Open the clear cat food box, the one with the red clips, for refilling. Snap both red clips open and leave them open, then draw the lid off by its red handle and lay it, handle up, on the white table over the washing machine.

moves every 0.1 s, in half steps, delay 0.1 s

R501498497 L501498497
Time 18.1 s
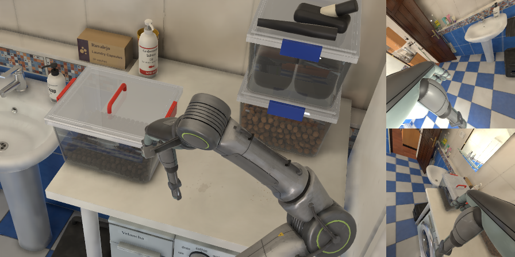C541 R496684426500600500452500588114t518487647i525624648m505625649r485625645l467623622e574684395 L296713351500600500548500412114t518513647i525376648m505376649r485375645l467377622e307656242

R501496497e500498500 L501496497
R501488497e499490503 L501488497e501488502
R501476497e499480507 L501476497e500478500
R501462497e499464503 L499462498e498464501
R501450497e503442479 L501450497e501450502
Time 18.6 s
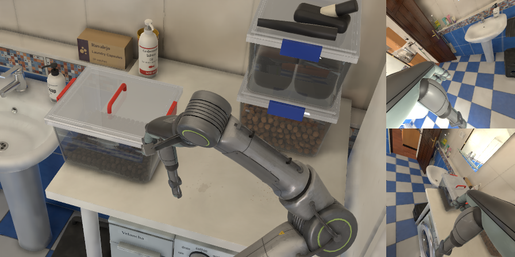C541 R496681426500600500452500588114t518487647i525624648m505625649r485625645l467623622e574681395 L296710351500600500548500412114t518513647i525376648m505376649r485375645l467377622e308653242

R500438496e509414439 L500438496e507442501
R500432496e508404426 L500434496e510438502
R500434496e504418452 L500436496e507440501
R498440496e500436485 L500442496e503442503
R498444501e499446503 L500446500e501444502
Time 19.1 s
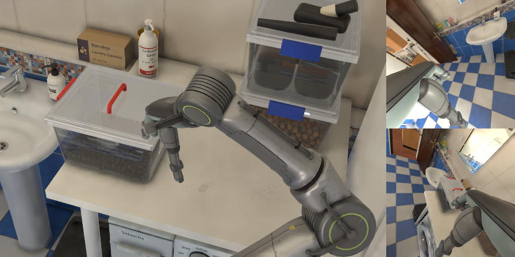C541 R496670426500600500452500588114t518487647i525624648m505625649r485625645l467623622e575667385 L296698350500600500548500412114t518513647i525376648m505376649r485375645l467377622e309643242

R500444500e499446503 L501446502e501444502
R502442499e501444497 L502442499e500444500
R502440495e501440493 L502440495e502444499
R502444495e501446502 L502444495e500446500
R500444496e499444498 L500444496e501444502
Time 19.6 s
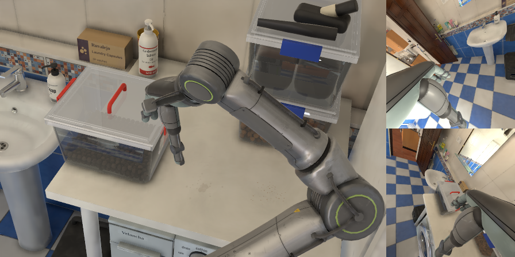C541 R496657426500600500452500588114t518487647i525624648m505625649r485625645l467623622e575653384 L296686351500600500548500412114t518513647i525376648m505376649r485375645l467377622e309630242

R499444498e499444498 L499446498e501444502
R500444500e500442496 L500444500e501444502
R501444497e500446500 L501444497e500444500
R500446496e500450509 L501446497e498446501
R500444496e501446502 L500444496e500444500
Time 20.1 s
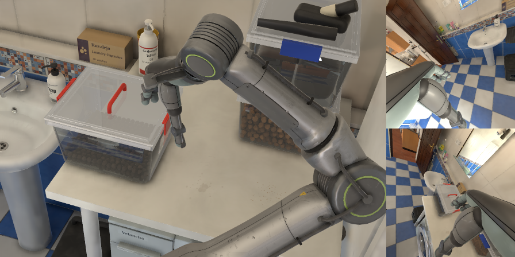C541 R496647427500600500452500588114t518487647i525624648m505625649r485625645l467623622e575644384 L296676351500600500548500412114t518513647i525376648m505376649r485375645l467377622e309620242

R501444497e500446504 L501446497e498444501
R501444497e499446503 L501444497e500444500
R501446497e500450509 L501446497e498444501
R501452497e498466534 L501450497e496448500
R501460497e490494579 L501460497e491456500
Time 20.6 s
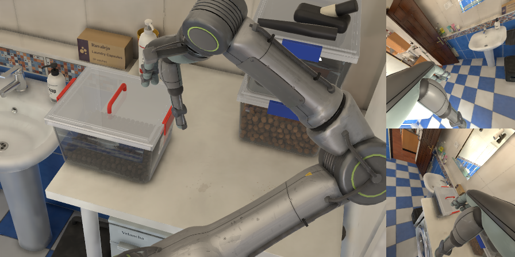C541 R496636426500600500452500588114t518487647i525624648m505625649r485625645l467623622e575633385 L296665351500600500548500412114t518513647i525376648m505376649r485375645l467377622e309609242

R501474497e491504570 L501474497e492470502
hold
hold
hold
L501496493
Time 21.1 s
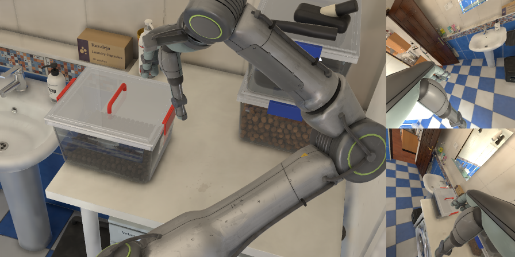C541 R495632427500600500452500588114t518487647i525624648m505625649r485625645l467623622e574632395 L296661351500600500548500412114t518513647i525376648m505376649r485375645l467377622e307604242

hold
hold
R498492543503486501500t500501500i500499500m500499500r500499500l500499501e484524551
R496486586506472504500t500505501i500495501m500495500r500495500l500497502e482528561
R495488623507464506500t500508501i500492501m500492500r500492500l500494503e473544585
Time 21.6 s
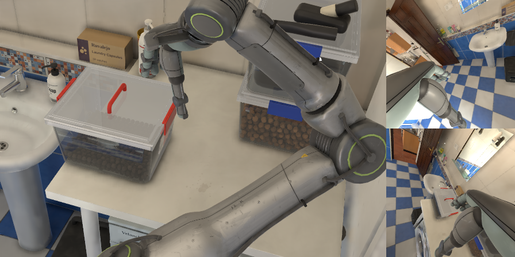C541 R495631431499600501447498585114t518489647i525622649m505623649r485623645l467622623e572634400 L296660350500600500548500412114t518513647i525376648m505376649r485375645l467377622e308603242

R497498636507464506500t500510501i500491500m500490500r500490500l500493504
R497508636509466505500t500510500i500490500m500490500r500490500l500492503
R496518634508468503500t500510500i500490500m500489500r500490500l500493503
R494530630508470503500t500510500i500490500m500489500r500489500l500493503
R493540629507472501500t500511500i500490500m500489500r500489500l501492502
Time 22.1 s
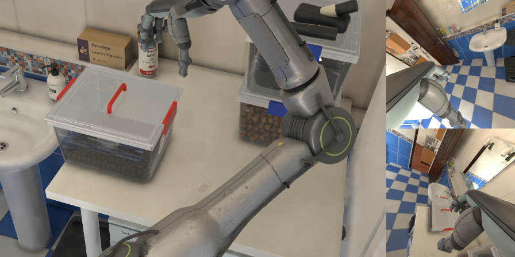C541 R494632457495600504429493571086t518504648i525607649m505608649r485608645l467610628e567643415 L296660351500600500548500412114t518513647i525376648m505376649r485375645l467377622e308603242

R492552625504474500500t500511500i500490500m500489500r500489500l501490501
R490560621504474500500t500510500i500490500m500490500r500490500l500490500
R488570616504476498500t500502500i500495500m500495500r500495500l500497500
R487578610504478498500t500502500i500497500m500497500r500497500l500497500
R486586603503478497500t500502500l500498500
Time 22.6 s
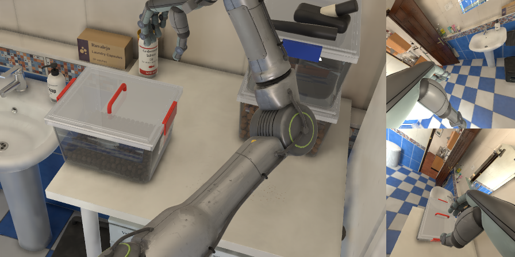C541 R492644483493600505418492556060t518516648i525593649m505594649r485594645l467598630e556657432 L296660351500600500548500412114t518513647i525376648m505376649r485375645l467377622e307604241

R484592598501480497500t500505499i500496499m500498499
R480600591501480497500t500500499i500499500m500499500l500501500
R478604585501480497500t500502500i500499500l500499500
R477610579500480496500t500500501i500501500l500499500
R477614570499480494500l500499500
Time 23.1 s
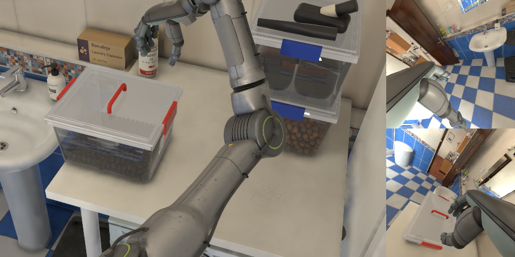C541 R489664503494600504410493543055t518519648i525591649m505592649r485593645l467595630e545671442 L296660351500600500548500412114t518513647i525376648m505376649r485375645l467377622e307604241

R474618563497480495500i500501500
R472620555497480495500
R472624548497480495500
R472620539497482495500
R479586525498486496500
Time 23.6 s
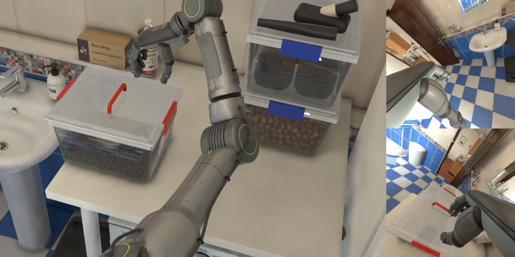C541 R483692517498600501404498528055t518519649i525592649m505592649r485593645l467595630e531687449 L296660351500600500548500412114t518513647i525376648m505376649r485375645l467377622e307604241

hold
R496510502
R500498496502500499500
hold
hold
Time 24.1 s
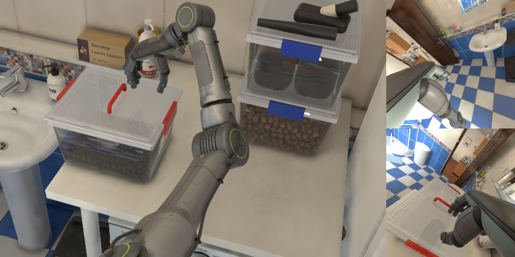C541 R482697519499600500403499525055t518520649i525592649m505592649r485593645l467595630e529690450 L296660351500600500548500412114t518513647i525376648m505376649r485375645l467377622e307604241

R504524489500502500500
R507550481500504500500
R511570475
R512570474500504500500
R509558481500504500500
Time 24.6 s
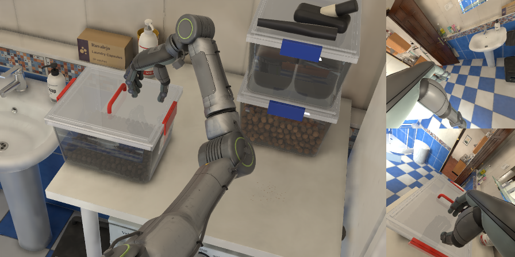C541 R483707516499600500404499527055t518520649i525592649m505592649r485593645l467595630e534696446 L296660351500600500548500412114t518513647i525376648m505376649r485375645l467377622e307604241

R505542487
R499522494
R499516498t500499500
Rt501498500
Rt502498500
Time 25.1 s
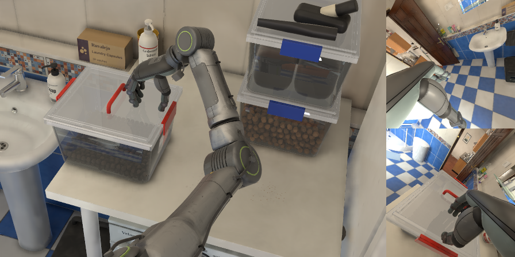C541 R483711515500600501404500528054t516520648i525592649m505592649r485593645l467595630e536698444 L296661350500600500548500412114t518513647i525376648m505376649r485375645l467377622e307604241

hold
Rt502498500
hold
hold
hold
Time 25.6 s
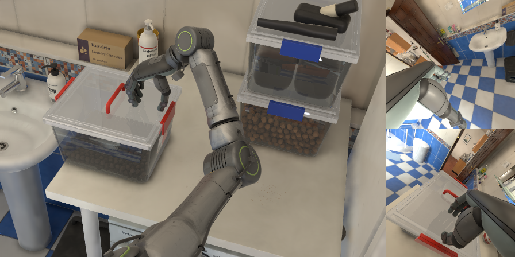C541 R483711515499600501404499528054t517521647i525593649m505592649r485593645l467595630e536699444 L295661351500600500548500412114t518513647i525376648m505376649r485375645l467377622e307604241

Rt502497501
R506514499t502496501
Rt502493501i500502500m500503500r500502500l500503500
R508518498t502487501i500506500m500508500r500506500l500506500
R510520498t502482500i500511500m500512500r500509500l500509500
R513522499t502476500i500515500m499515500r500511500l501507500
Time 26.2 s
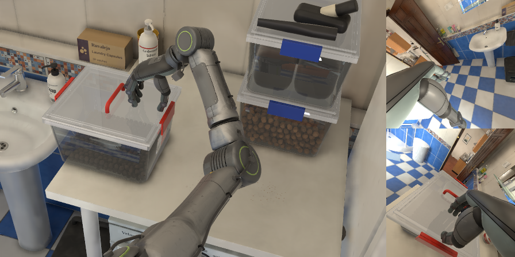C541 R483711515500600501404500528056t519521648i525594649m505595649r485596645l467598630e536699444 L295661351500600500548500412114t518513647i525376648m505376649r485375645l467377622e307604241

R513522499t501477499i500515500m499514500l501504500
R514522498t501476499i500510500m500511500l500503499
R519522498t500476498i500499500l500503499
R522522496499498503500t500476497i500495500m500504500
R527524496t500489499i500499500m500502500
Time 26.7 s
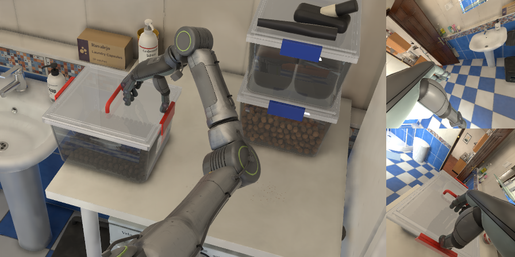C541 R483711515500600501404500528081t519511648i525610649m504611648r485606645l468607630e537698444 L295661351500600500548500412114t518513647i525376648m505376649r485375645l467377622e308604241

R527526496t499503500i500497501m500497501
Rt500527500i500491501m500490501
R513520499t501535497i499483501m500484501r500499500l500499500
R508522498t500524498i499487501m500487501
R504524500t500516499i500491501r500498500l500498501
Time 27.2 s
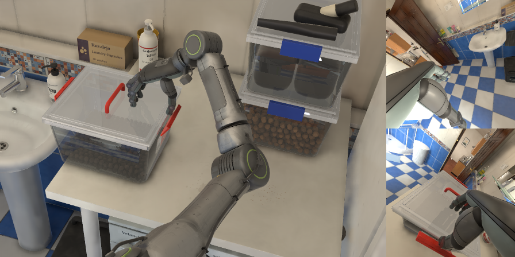C541 R487711514496600502404496527082t519511648i525610649m504611648r485606645l468608629e540698442 L296660351500600500548500412114t518513647i525376648m505376649r485375645l467377622e308603242

Rt500508500i500489500m500494500r500501500l499501500
Rt501510499i500490500m500494500r500494500l500494501
Rt500507500i501494500m500496501
Rt500505500i501496500m500499501
Rt500503500i501498500
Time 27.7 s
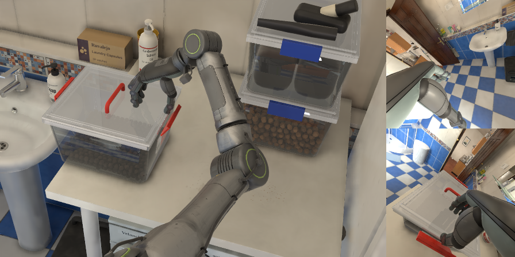C541 R486711514497600501404497527069t518517648i524605649m504602648r485600645l468601630e540698442 L295661350500600500548500412114t518513647i525376648m505376649r485375645l467377622e307604242

Rt500501500i501499500m500501501
R503502503500500500500
R509504500500502504500t500499501i500500501m500502501r500501500l500502500
R522508499501502513500t500494501i500501501m500504501r500505500l500504499
R532514494502502519500t499489500i500503500m500505500r500508500l500505499
R539518489506502522500t498486500m500504500r500507500l500506499
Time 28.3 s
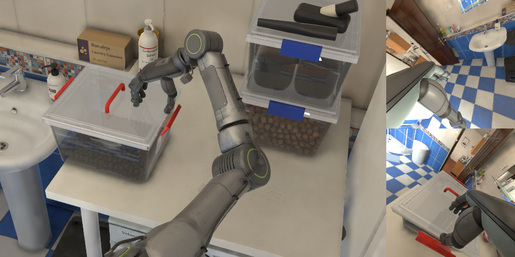C541 R487711514494600502404494528069t520518648i525605650m505604649r485603645l468604630e544697440 L295661351500600500548500412114t518513647i525376648m505376649r485375645l467377622e308604241

R544524486507502525500t498482500l500505499
R545532488507500530500t499478500
R539532493506500528500t500476499 L505498502
R525514497t500487498
Rt500495499
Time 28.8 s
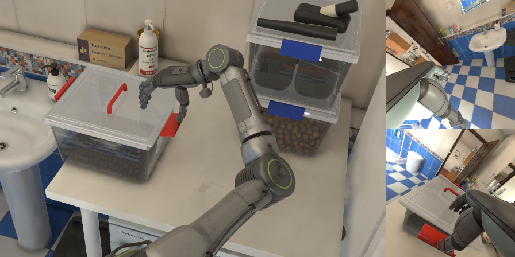C541 R494714512477597507407476528092t518498648i525607649m505610649r485608645l467610629e556697431 L296660351500600500548500412114t518513647i525376648m505376649r485375645l467377622e307604241

Rt500504500
Rt500508501m500495500 L497502495
Rt500507501 L500500496
R497492499498500496500t500503501i500497500m500497500r500498500l500498501
R485466500496500486500i500494500m500494501r500494500l500495501
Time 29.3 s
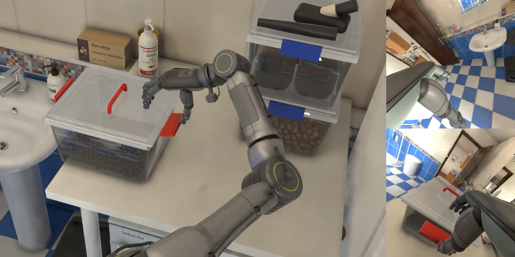C541 R494714512475597507408474528091t517499647i525607649m505610649r485608645l467610629e557697430 L296660351500600500548500412114t518513647i525376648m505376649r485375645l467377622e307604241

R465440505494500478500i500491500m500491500r500491500l500492501
R433424511498500477500i500490500m500490500r500490500l500490500
R406424517502502479500i500495500m500490500r500495500l500495500
R387436524506502484500i500495500m500495500r500495500l500495500
R380450527507502486500i500496500m500495500r500496500l500497500 L497500495
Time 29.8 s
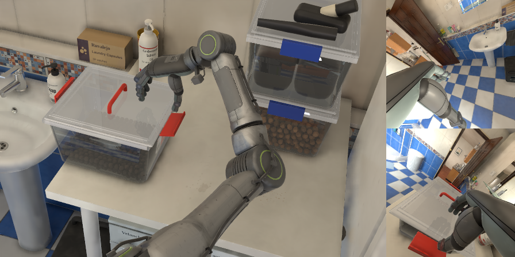C541 R484703515487599506405486528076t518502648i525596649m505596649r485597645l467599630e541695442 L296660351500600500548500412114t518513647i525376648m505376649r485375645l467377622e308604241

R377468529508500488500t500506500i500497500m500499500
R372480528507500490500t501500500i500499500r500499500
R368490530507500492500t500502500m500499500r500499500
R368494530507502492500t500504500
R368500530509502491500t500508500
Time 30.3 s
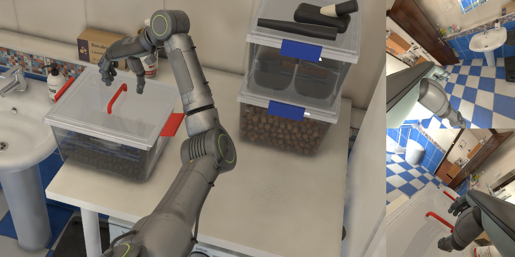C541 R459698522495599510404493529071t518504648i525593649m505593649r485593645l467595630e514696454 L296660351500600500548500412114t518513647i525376648m505376649r485375645l467377622e307604241

R377512529507500492500t500510500m500499500
R396544524506500493500t500511500
R424572517505500496500t500511499i500494499m500497499
R456578509t500501500i500499500m500499500
R482562504t500501500i500501500m500501500
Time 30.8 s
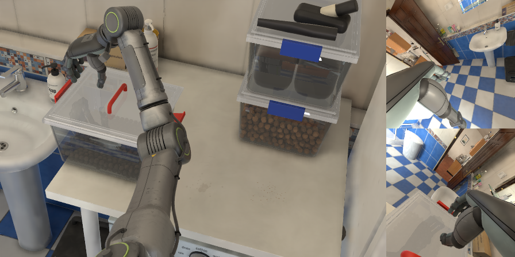C541 R436705528501599513404497529052t518520648i525590649m505591649r485593645l467595630e494701457 L295661351500600500548500412114t518513647i525376648m505376649r485375645l467377622e307604241

hold
R503514497m500501500
hold
R502510499
hold
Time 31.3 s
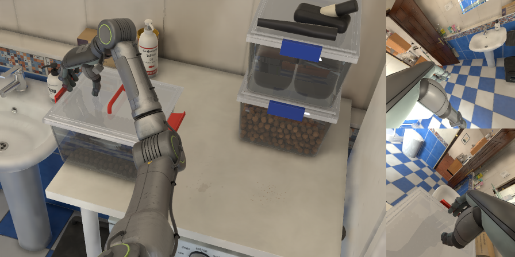C541 R435710528501599514404497529055t516519648i525592649m505592649r485593645l467595630e494704456 L296660350500600500548500412114t518513647i525376648m505376649r485375645l467377622e307604241

Rt502501500
hold
Rt503501500
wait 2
Rt503501501i500501500m500501500r500501500l500501500
R503512501t503497501i500504500m500504500r500505500l500504500
R501518502t503492501i500508500m500508500r500508500l500508500
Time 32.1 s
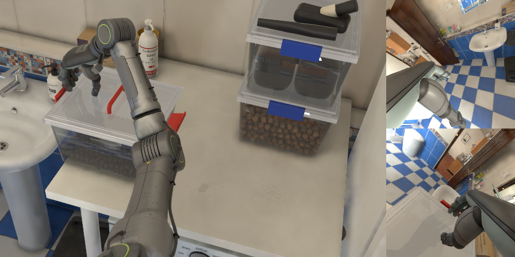C541 R435710528502599514404497529056t517519648i525592649m505593649r485593645l467596630e493704456 L296660351500600500548500412114t518513647i525376648m505376649r485375645l467377622e307604241

R499522503t503487500i500510500m500510500r500510500l501507501
R499522503t503486500i500508500m500508500r500508500l500507500
R499524503499502503500t503486500
R497524503t503487499i500508500
R497526503t504489499i500510500m500504500
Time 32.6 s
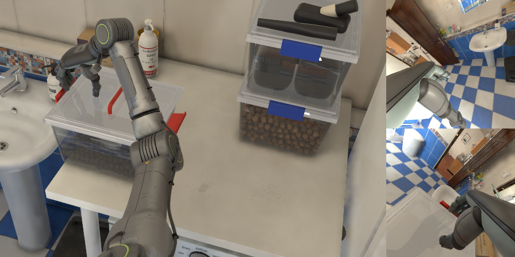C541 R434710528502599515404498529071t517510648i525598649m505602649r485605645l467607630e492704456 L295660350500600500548500412114t518513647i525376648m505376649r485375645l467377622e307604241

R496526506t504492500i500512500m500504501
R494526507i501513500m500505501
R493528508t503497500i501514500m500505501
R492528506499502503500t502499500i500516500m500506501 L500500504
R492528506t502501500i500517499m500506501
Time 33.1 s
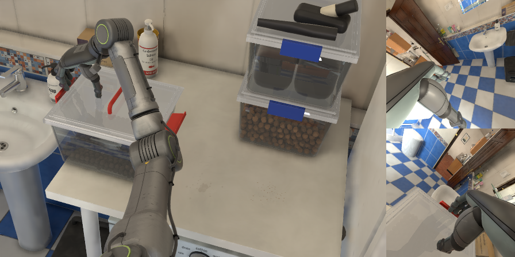C541 R433711528501599514404497529088t519499647i525605649m505604649r485605645l467607630e490703456 L296660350500600500548500412114t518513647i525376648m505376649r485375645l467377622e307604242

Rt502506501i500503500m500499500
Rt502510501i500499500
R505522502t502513501i500497500 L507496501
Rt502516501i500494500m500499500
Rt503518501i500494500
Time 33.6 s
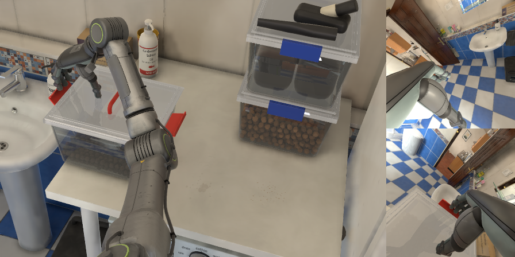C541 R432711529504599513405500530095t518495647i525610649m505605649r485605645l467607630e489703456 L295661350500600500548500412114t518513647i525376648m505376649r485375645l467377622e307604241

Rt503519501
Rt503520500
R500522504t503521500
R498522505501500506500t503517501i500504501m500504500r500504500l500504498
R493518508497498499500t503513501i500505500m500505500r500506500l500505498
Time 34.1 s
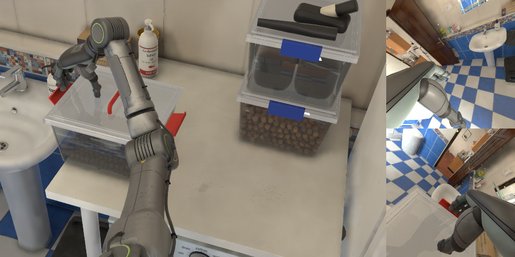C541 R433711529504599513405500530085t517502647i525605649m505605649r485605645l467607630e489703456 L296660350500600500548500412114t518513647i525376648m505376649r485375645l467377622e308603242

R487514510496496491500i500504500
R479516512494496487500t503510502
R475516512495498485500t502509501
R471518509494500483500t501508501
R470518507495500480500i500501500 L503498497
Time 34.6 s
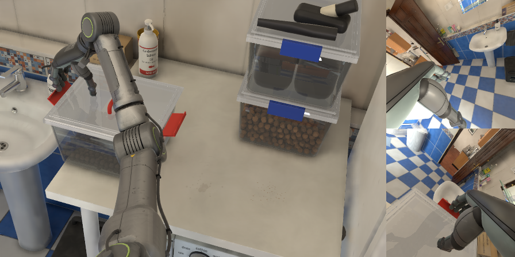C541 R429712531515598509405511529087t519504648i525609649m505610649r485611645l468609629e478697458 L296660351500600500548500412114t518513647i525376648m505376649r485375645l467377622e308604241

R479516503496500486500t501507501
R487512501
Rt501506501
R502506499t501506500i500502500
Rt501505500
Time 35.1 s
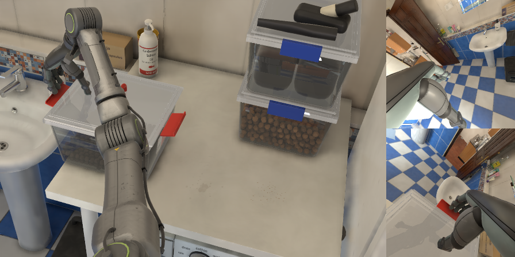C541 R426714531523597507406520529087t518504649i525609649m505610649r485611645l468609629e472694458 L295660351500600500548500412114t518513647i525376648m505376649r485375645l467377622e307604241

hold
R507488497502498508500t500501500i500498500m500497500r500497500l500496501
R518458492505498515500t500503500i500494500m500493500r500494500l500493501
R544428486501498526500t500506500i500490500m500490500r500491500l499491501
R578410479491496533500t500508500i500490500m500489500r500490500l499493499
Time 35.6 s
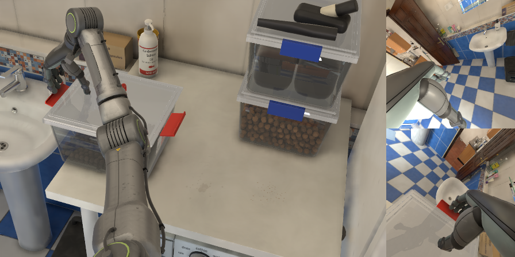C541 R426711531519598508405516528081t518507649i525606650m505605649r485607645l469601631e477694458 L295661351500600500548500412114t518513647i525376648m505376649r485375645l467377622e307604241

R611422473481494535500t499509500i500490500m500489500r500489500
R632446470475492536500t499509500i500490500m500489500r500489500l500495499
R642474469472490535500t500509500i500489500m500490500r500489500
R647490469473490532500t500509500i500494500m500494500r500495500l500495500
R624498473477492526500t500504500i500494500m500496500r500495500l500496500
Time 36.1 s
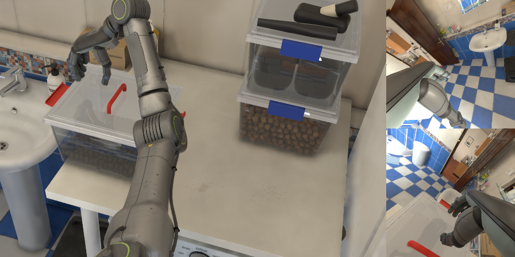C541 R445699526497600498403498523053t518519649i525590650m505589649r485591645l468593630e497690459 L296660351500600500548500412114t518513647i525376648m505376649r485375645l467377622e307605241

R581498480t500504500r500496500l500496500
Rt500502499m500498499r500497500
R508496494496500502500t501509498i500495499m500497499
Rt500502500i500500499m500500499
Ri500501500m500501500
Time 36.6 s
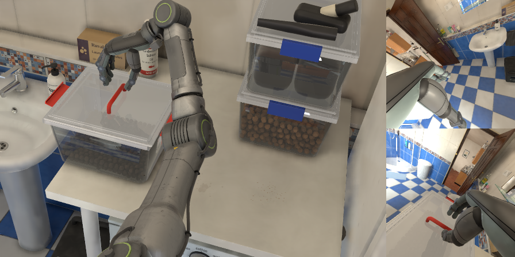C541 R461699522486598488403489521036t518529647i525582649m505583649r485585645l467588630e510689456 L296660351500600500548500412114t518513647i525376648m505376649r485375645l467377622e307604241

R500502496t499499501i500499501m500499501r500498500l500499500
R502524495t500504500i500496501m500496501r500494500l500495500
R501546493499502498500t500506500i500494500
R501554493t500506500i500493500m500494500r500494500l500495500
R499548494t500505500i500493500m500494500r500494500l500495500
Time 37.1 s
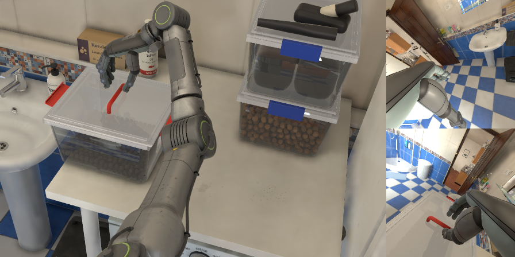C541 R460702522486598487403489521032t518531648i525580650m505581649r485580645l467584630e511691456 L296660351500600500548500412114t518513647i525376648m505376649r485375645l467377622e307604241

R500528496t500505500i500493500m500494500r500494500l500495500
Rt500505500i500493500m500494500r500494500l500495500 L500500496
Rt500505500i500493500m500494500r500494500l500495500
Rt500505500i500493500m500494500r500494500l500495500
Rt500505500i500498499m500494500r500494500l500495500
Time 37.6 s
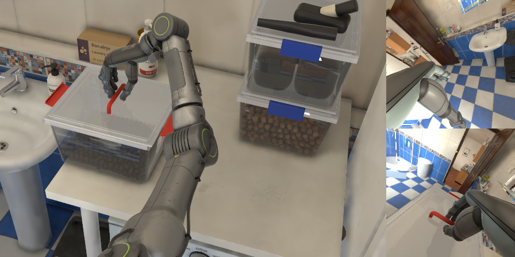C541 R460708522487598487403490521012t518539648i525568650m505571650r485570645l467576630e512695455 L296660351500600500548500412114t518513647i525376648m505376649r485375645l467377622e307604241

Rt500501500m500494500r500494500l500495500
Rm500494499r500494500l500495500
Rt500505499i500496499m500499499r500495500l500494500
Rt500512497i500493499m500499499r500498499l500493500
Rt501518494i499491497m500498498r500497499
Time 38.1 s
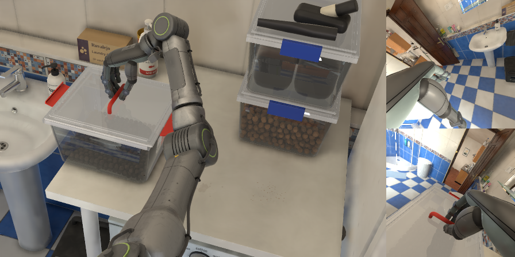C541 R460708522487598487403490521008t518540649i525567649m505565649r485563646l467567630e512695455 L296660351500600500548500412114t518513647i525376648m505376649r485375645l467377622e307604241

Rt501519494i499491497m500496498r500496498
Rt501519494i499490496m500495498r501496498l501498500
Ri499489496
Rl500499500
Rr500497499
hold
R502494495
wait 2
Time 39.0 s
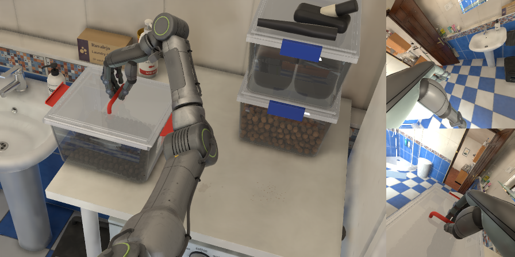C541 R460708522487598487403490521006t518542648i525567650m504565649r485563645l467562630e512695455 L296660351500600500548500412114t518513647i525376648m505376649r485375645l467377622e307604241

R502496495
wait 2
Rr501496498
R501488497
R501466497502502499500
R515448493
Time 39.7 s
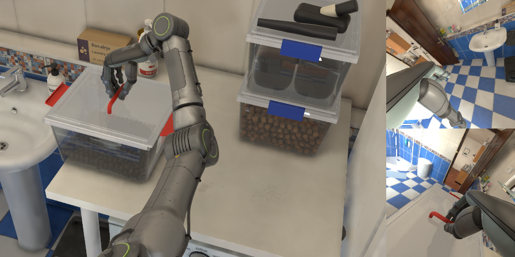C541 R460708521487598487403490521006t518542648i525567649m504565649r485563645l467562630e512695455 L296660351500600500548500412114t518513647i525376648m505376649r485375645l467377622e307604241

R543442478500502500500
R576450460
R603462446496500502500
R617472439
R623480437
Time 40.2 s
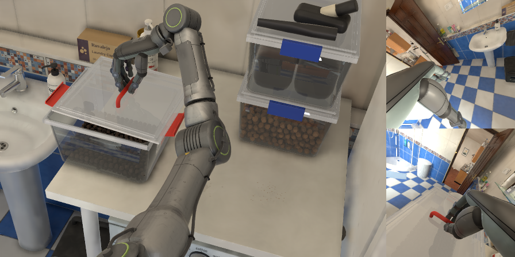C541 R472698516487598487403490522006t518542648i524567650m504564649r485562644l467562630e526691451 L296660351500600500548500412114t518513647i525376648m505376649r485375645l467377622e307604241

R623482437496500502500
R622484439495498503500
R623484441m501497499r500499499
R624488445
R628492447496500502500
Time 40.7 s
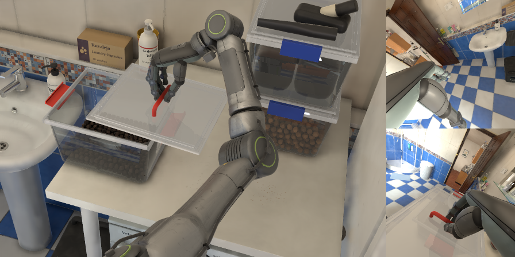C541 R498695504485598485403489522006t518542648i524567650m505564649r485562644l467562630e550686438 L296660351500600500548500412114t518513647i525376648m505376649r485375645l467377622e307604241

R629494451496500502500
R631496455
R630498457496498500500
R627502456
R626512457
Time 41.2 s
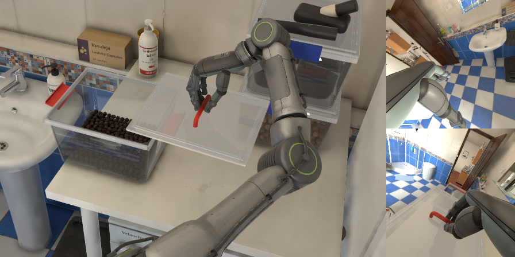C541 R522694495484597483403488522006t518542648i524567650m505565649r485563644l467562630e563678426 L296660351500600500548500412114t518513647i525376648m505376649r485375645l467377622e307604241

R622528459
R617548461
R597554466
R562540478
R529518487
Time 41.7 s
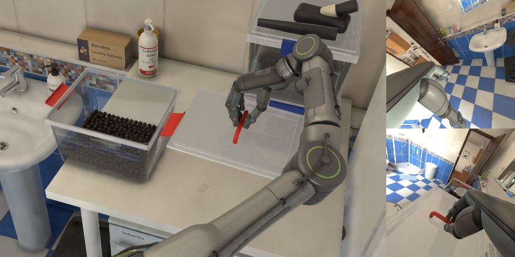C541 R548703487484597482403488522006t518542648i524567650m505565649r485563644l467562630e573672415 L296660351500600500548500412114t518513647i525376648m505376649r485375645l467377622e307604241

hold
R497498495500500500500
hold
R498496496500500500500
R500496496
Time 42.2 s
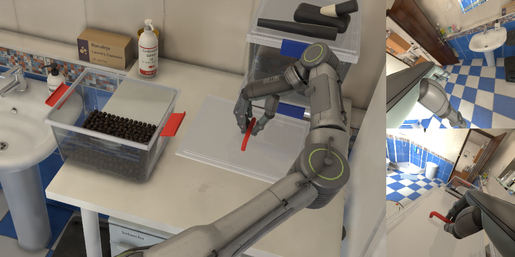C541 R550704487484597482403488521006t518542648i524567650m505565649r485563644l467562630e573672415 L296661351500600500548500412114t518513647i525376648m505376649r485375645l467377622e307604241

hold
hold
hold
hold
R496496495
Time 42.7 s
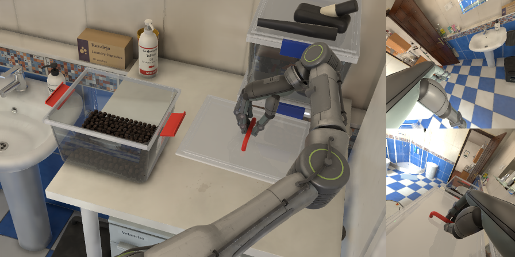C541 R550704487484597482403488521006t518542648i524567650m505565649r485563644l467562630e573672415 L296660351500600500548500412114t518513647i525376648m505376649r485375645l467377622e307604241

R496496495
hold
R497496495
Rt500518494i500489496m500496498r501499500
hold
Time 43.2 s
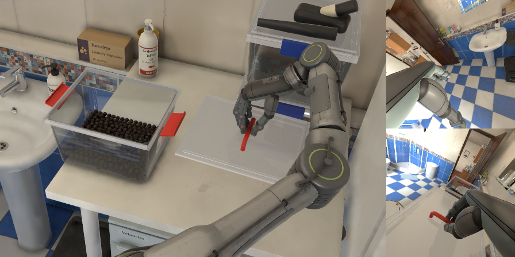C541 R550704487484597482403488521006t518542648i524567650m505565649r485563644l467562630e573672415 L296660351500600500548500412114t518513647i525376648m505376649r485375645l467377622e307604241

R499498494
R503524492
R506558489503500497500
R511590486505498496500
R513604485508496494500
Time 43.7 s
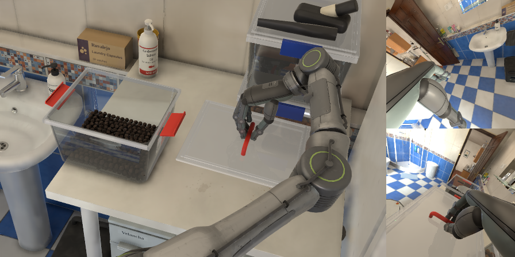C541 R550710486485597482403489521006t518542648i525567650m505565649r485563645l467562630e574673414 L296660351500600500548500412114t518513647i525376648m505376649r485375645l467377622e307604241

R513606485509494496500
R510602484509494496500
R508598483
R507592481
R505586482
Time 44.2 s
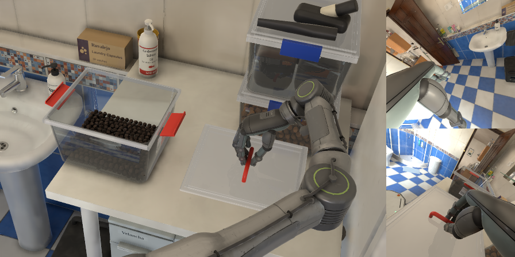C541 R553732484488598487402491517006t518542648i525567650m505565649r485563645l467562630e577680409 L296660351500600500548500412114t518513647i525376648m505376649r485375645l467377622e307604241

R503580483
R500566487
R499550489
R499536494
R498526496
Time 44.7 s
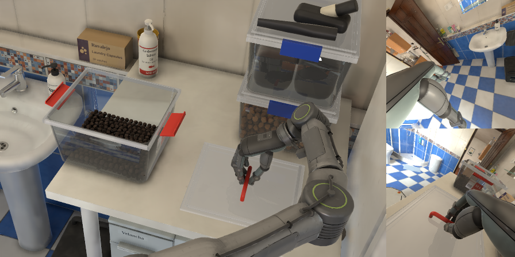C541 R554748482488598487402491517006t518542648i525567650m505565649r485563645l467562630e578691406 L296660351500600500548500412114t518513647i525376648m505376649r485375645l467377622e307604241

R498518496
hold
hold
hold
hold
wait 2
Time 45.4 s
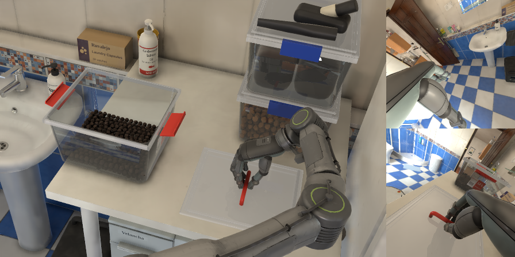C541 R554751482489598487402491517006t518542648i525567650m505565649r485564645l467562630e578693407 L296660351500600500548500412114t518513647i525376648m505376649r485375645l467377622e307604241

R501496497
hold
hold
R499496498
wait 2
R498494496t501516495i499491497m500497499
Rt500507498i500496499m500499499r500499500
Rt500499500i500501500m500501500r500501500
R501492497l500501500
R501486497r500501500l500502500
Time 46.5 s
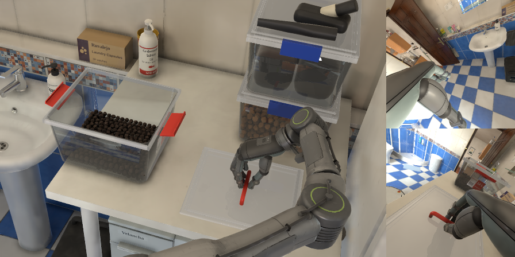C541 R554751482489598487402491517009t518541649i525568650m505566650r485564645l467562630e577693407 L296660351500600500548500412114t518513647i525376648m505376649r485375645l467377622e307604241

R499476498t500500499i500501500m500501500r500501500l500502500
R498462496t500498500i500502500m500502500r500503500l500503500
R499448498t500495499i500506499m500508499r500507500l500507500
R503424505t500493500i500508500m500510500r500512500l500513500
R504402514t500492500i500510500m500511500r500512499l499515500
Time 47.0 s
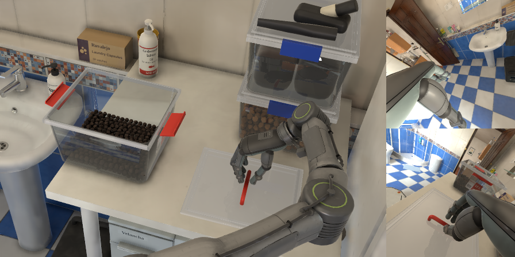C541 R554745482489598487402491517017t518537648i525572649m505571649r485570645l467568630e578689407 L296660351500600500548500412114t518513647i525376648m505376649r485375645l467377622e307604241

R506384522t500491500i500510500m500510500r500512499l501512500
R507378525t500490500i500510500m500510500r500511500l501512500
R507376525t500489500i500510500m500511500r500511500l501514500
R508382523t500489500i500511500m500511500r500511500l500513500
R505414515t500493500m500508500r500508500l500509500
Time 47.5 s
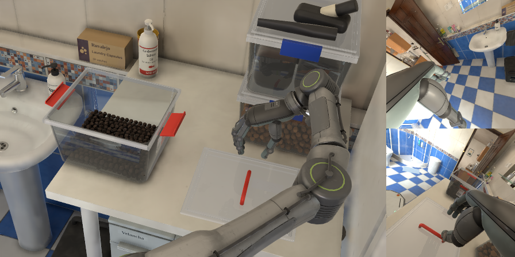C541 R556719488488598487402491517052t518520648i525590649m505590649r485591645l467593630e574678414 L296660351500600500548500412114t518513647i525376648m505376649r485375645l467377622e307604242

R503452505500500500500
hold
hold
hold
hold
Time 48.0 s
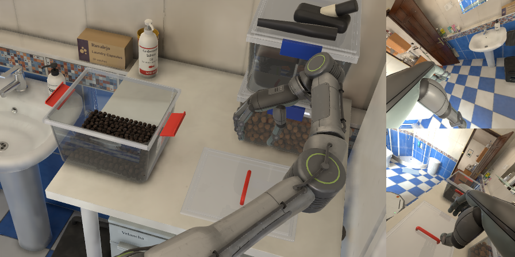C541 R556713489488598487402491517060t518517648i525594649m505594649r485595645l467597630e572677416 L296660351500600500548500412114t518513647i525376648m505376649r485375645l467377622e307604241

hold
hold
hold
hold
hold
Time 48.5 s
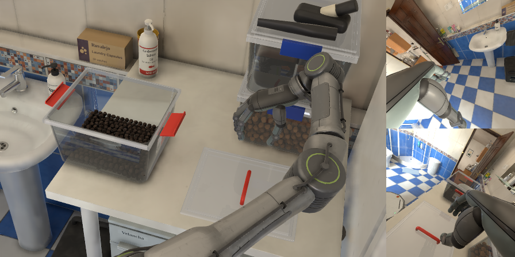C541 R556713489488598487402491517060t518517648i525594649m505594649r485595645l467597630e572677416 L296660351500600500548500412114t518513647i525376648m505376649r485375645l467377622e307604241

hold
hold
hold
hold
hold
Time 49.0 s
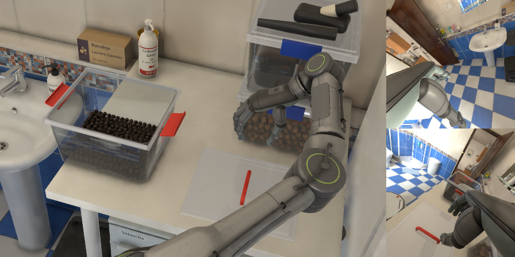C541 R556713489488598487402491517060t518517648i525594649m505594649r485595645l467597630e572677416 L296660351500600500548500412114t518513647i525376648m505376649r485375645l467377622e307604241

done
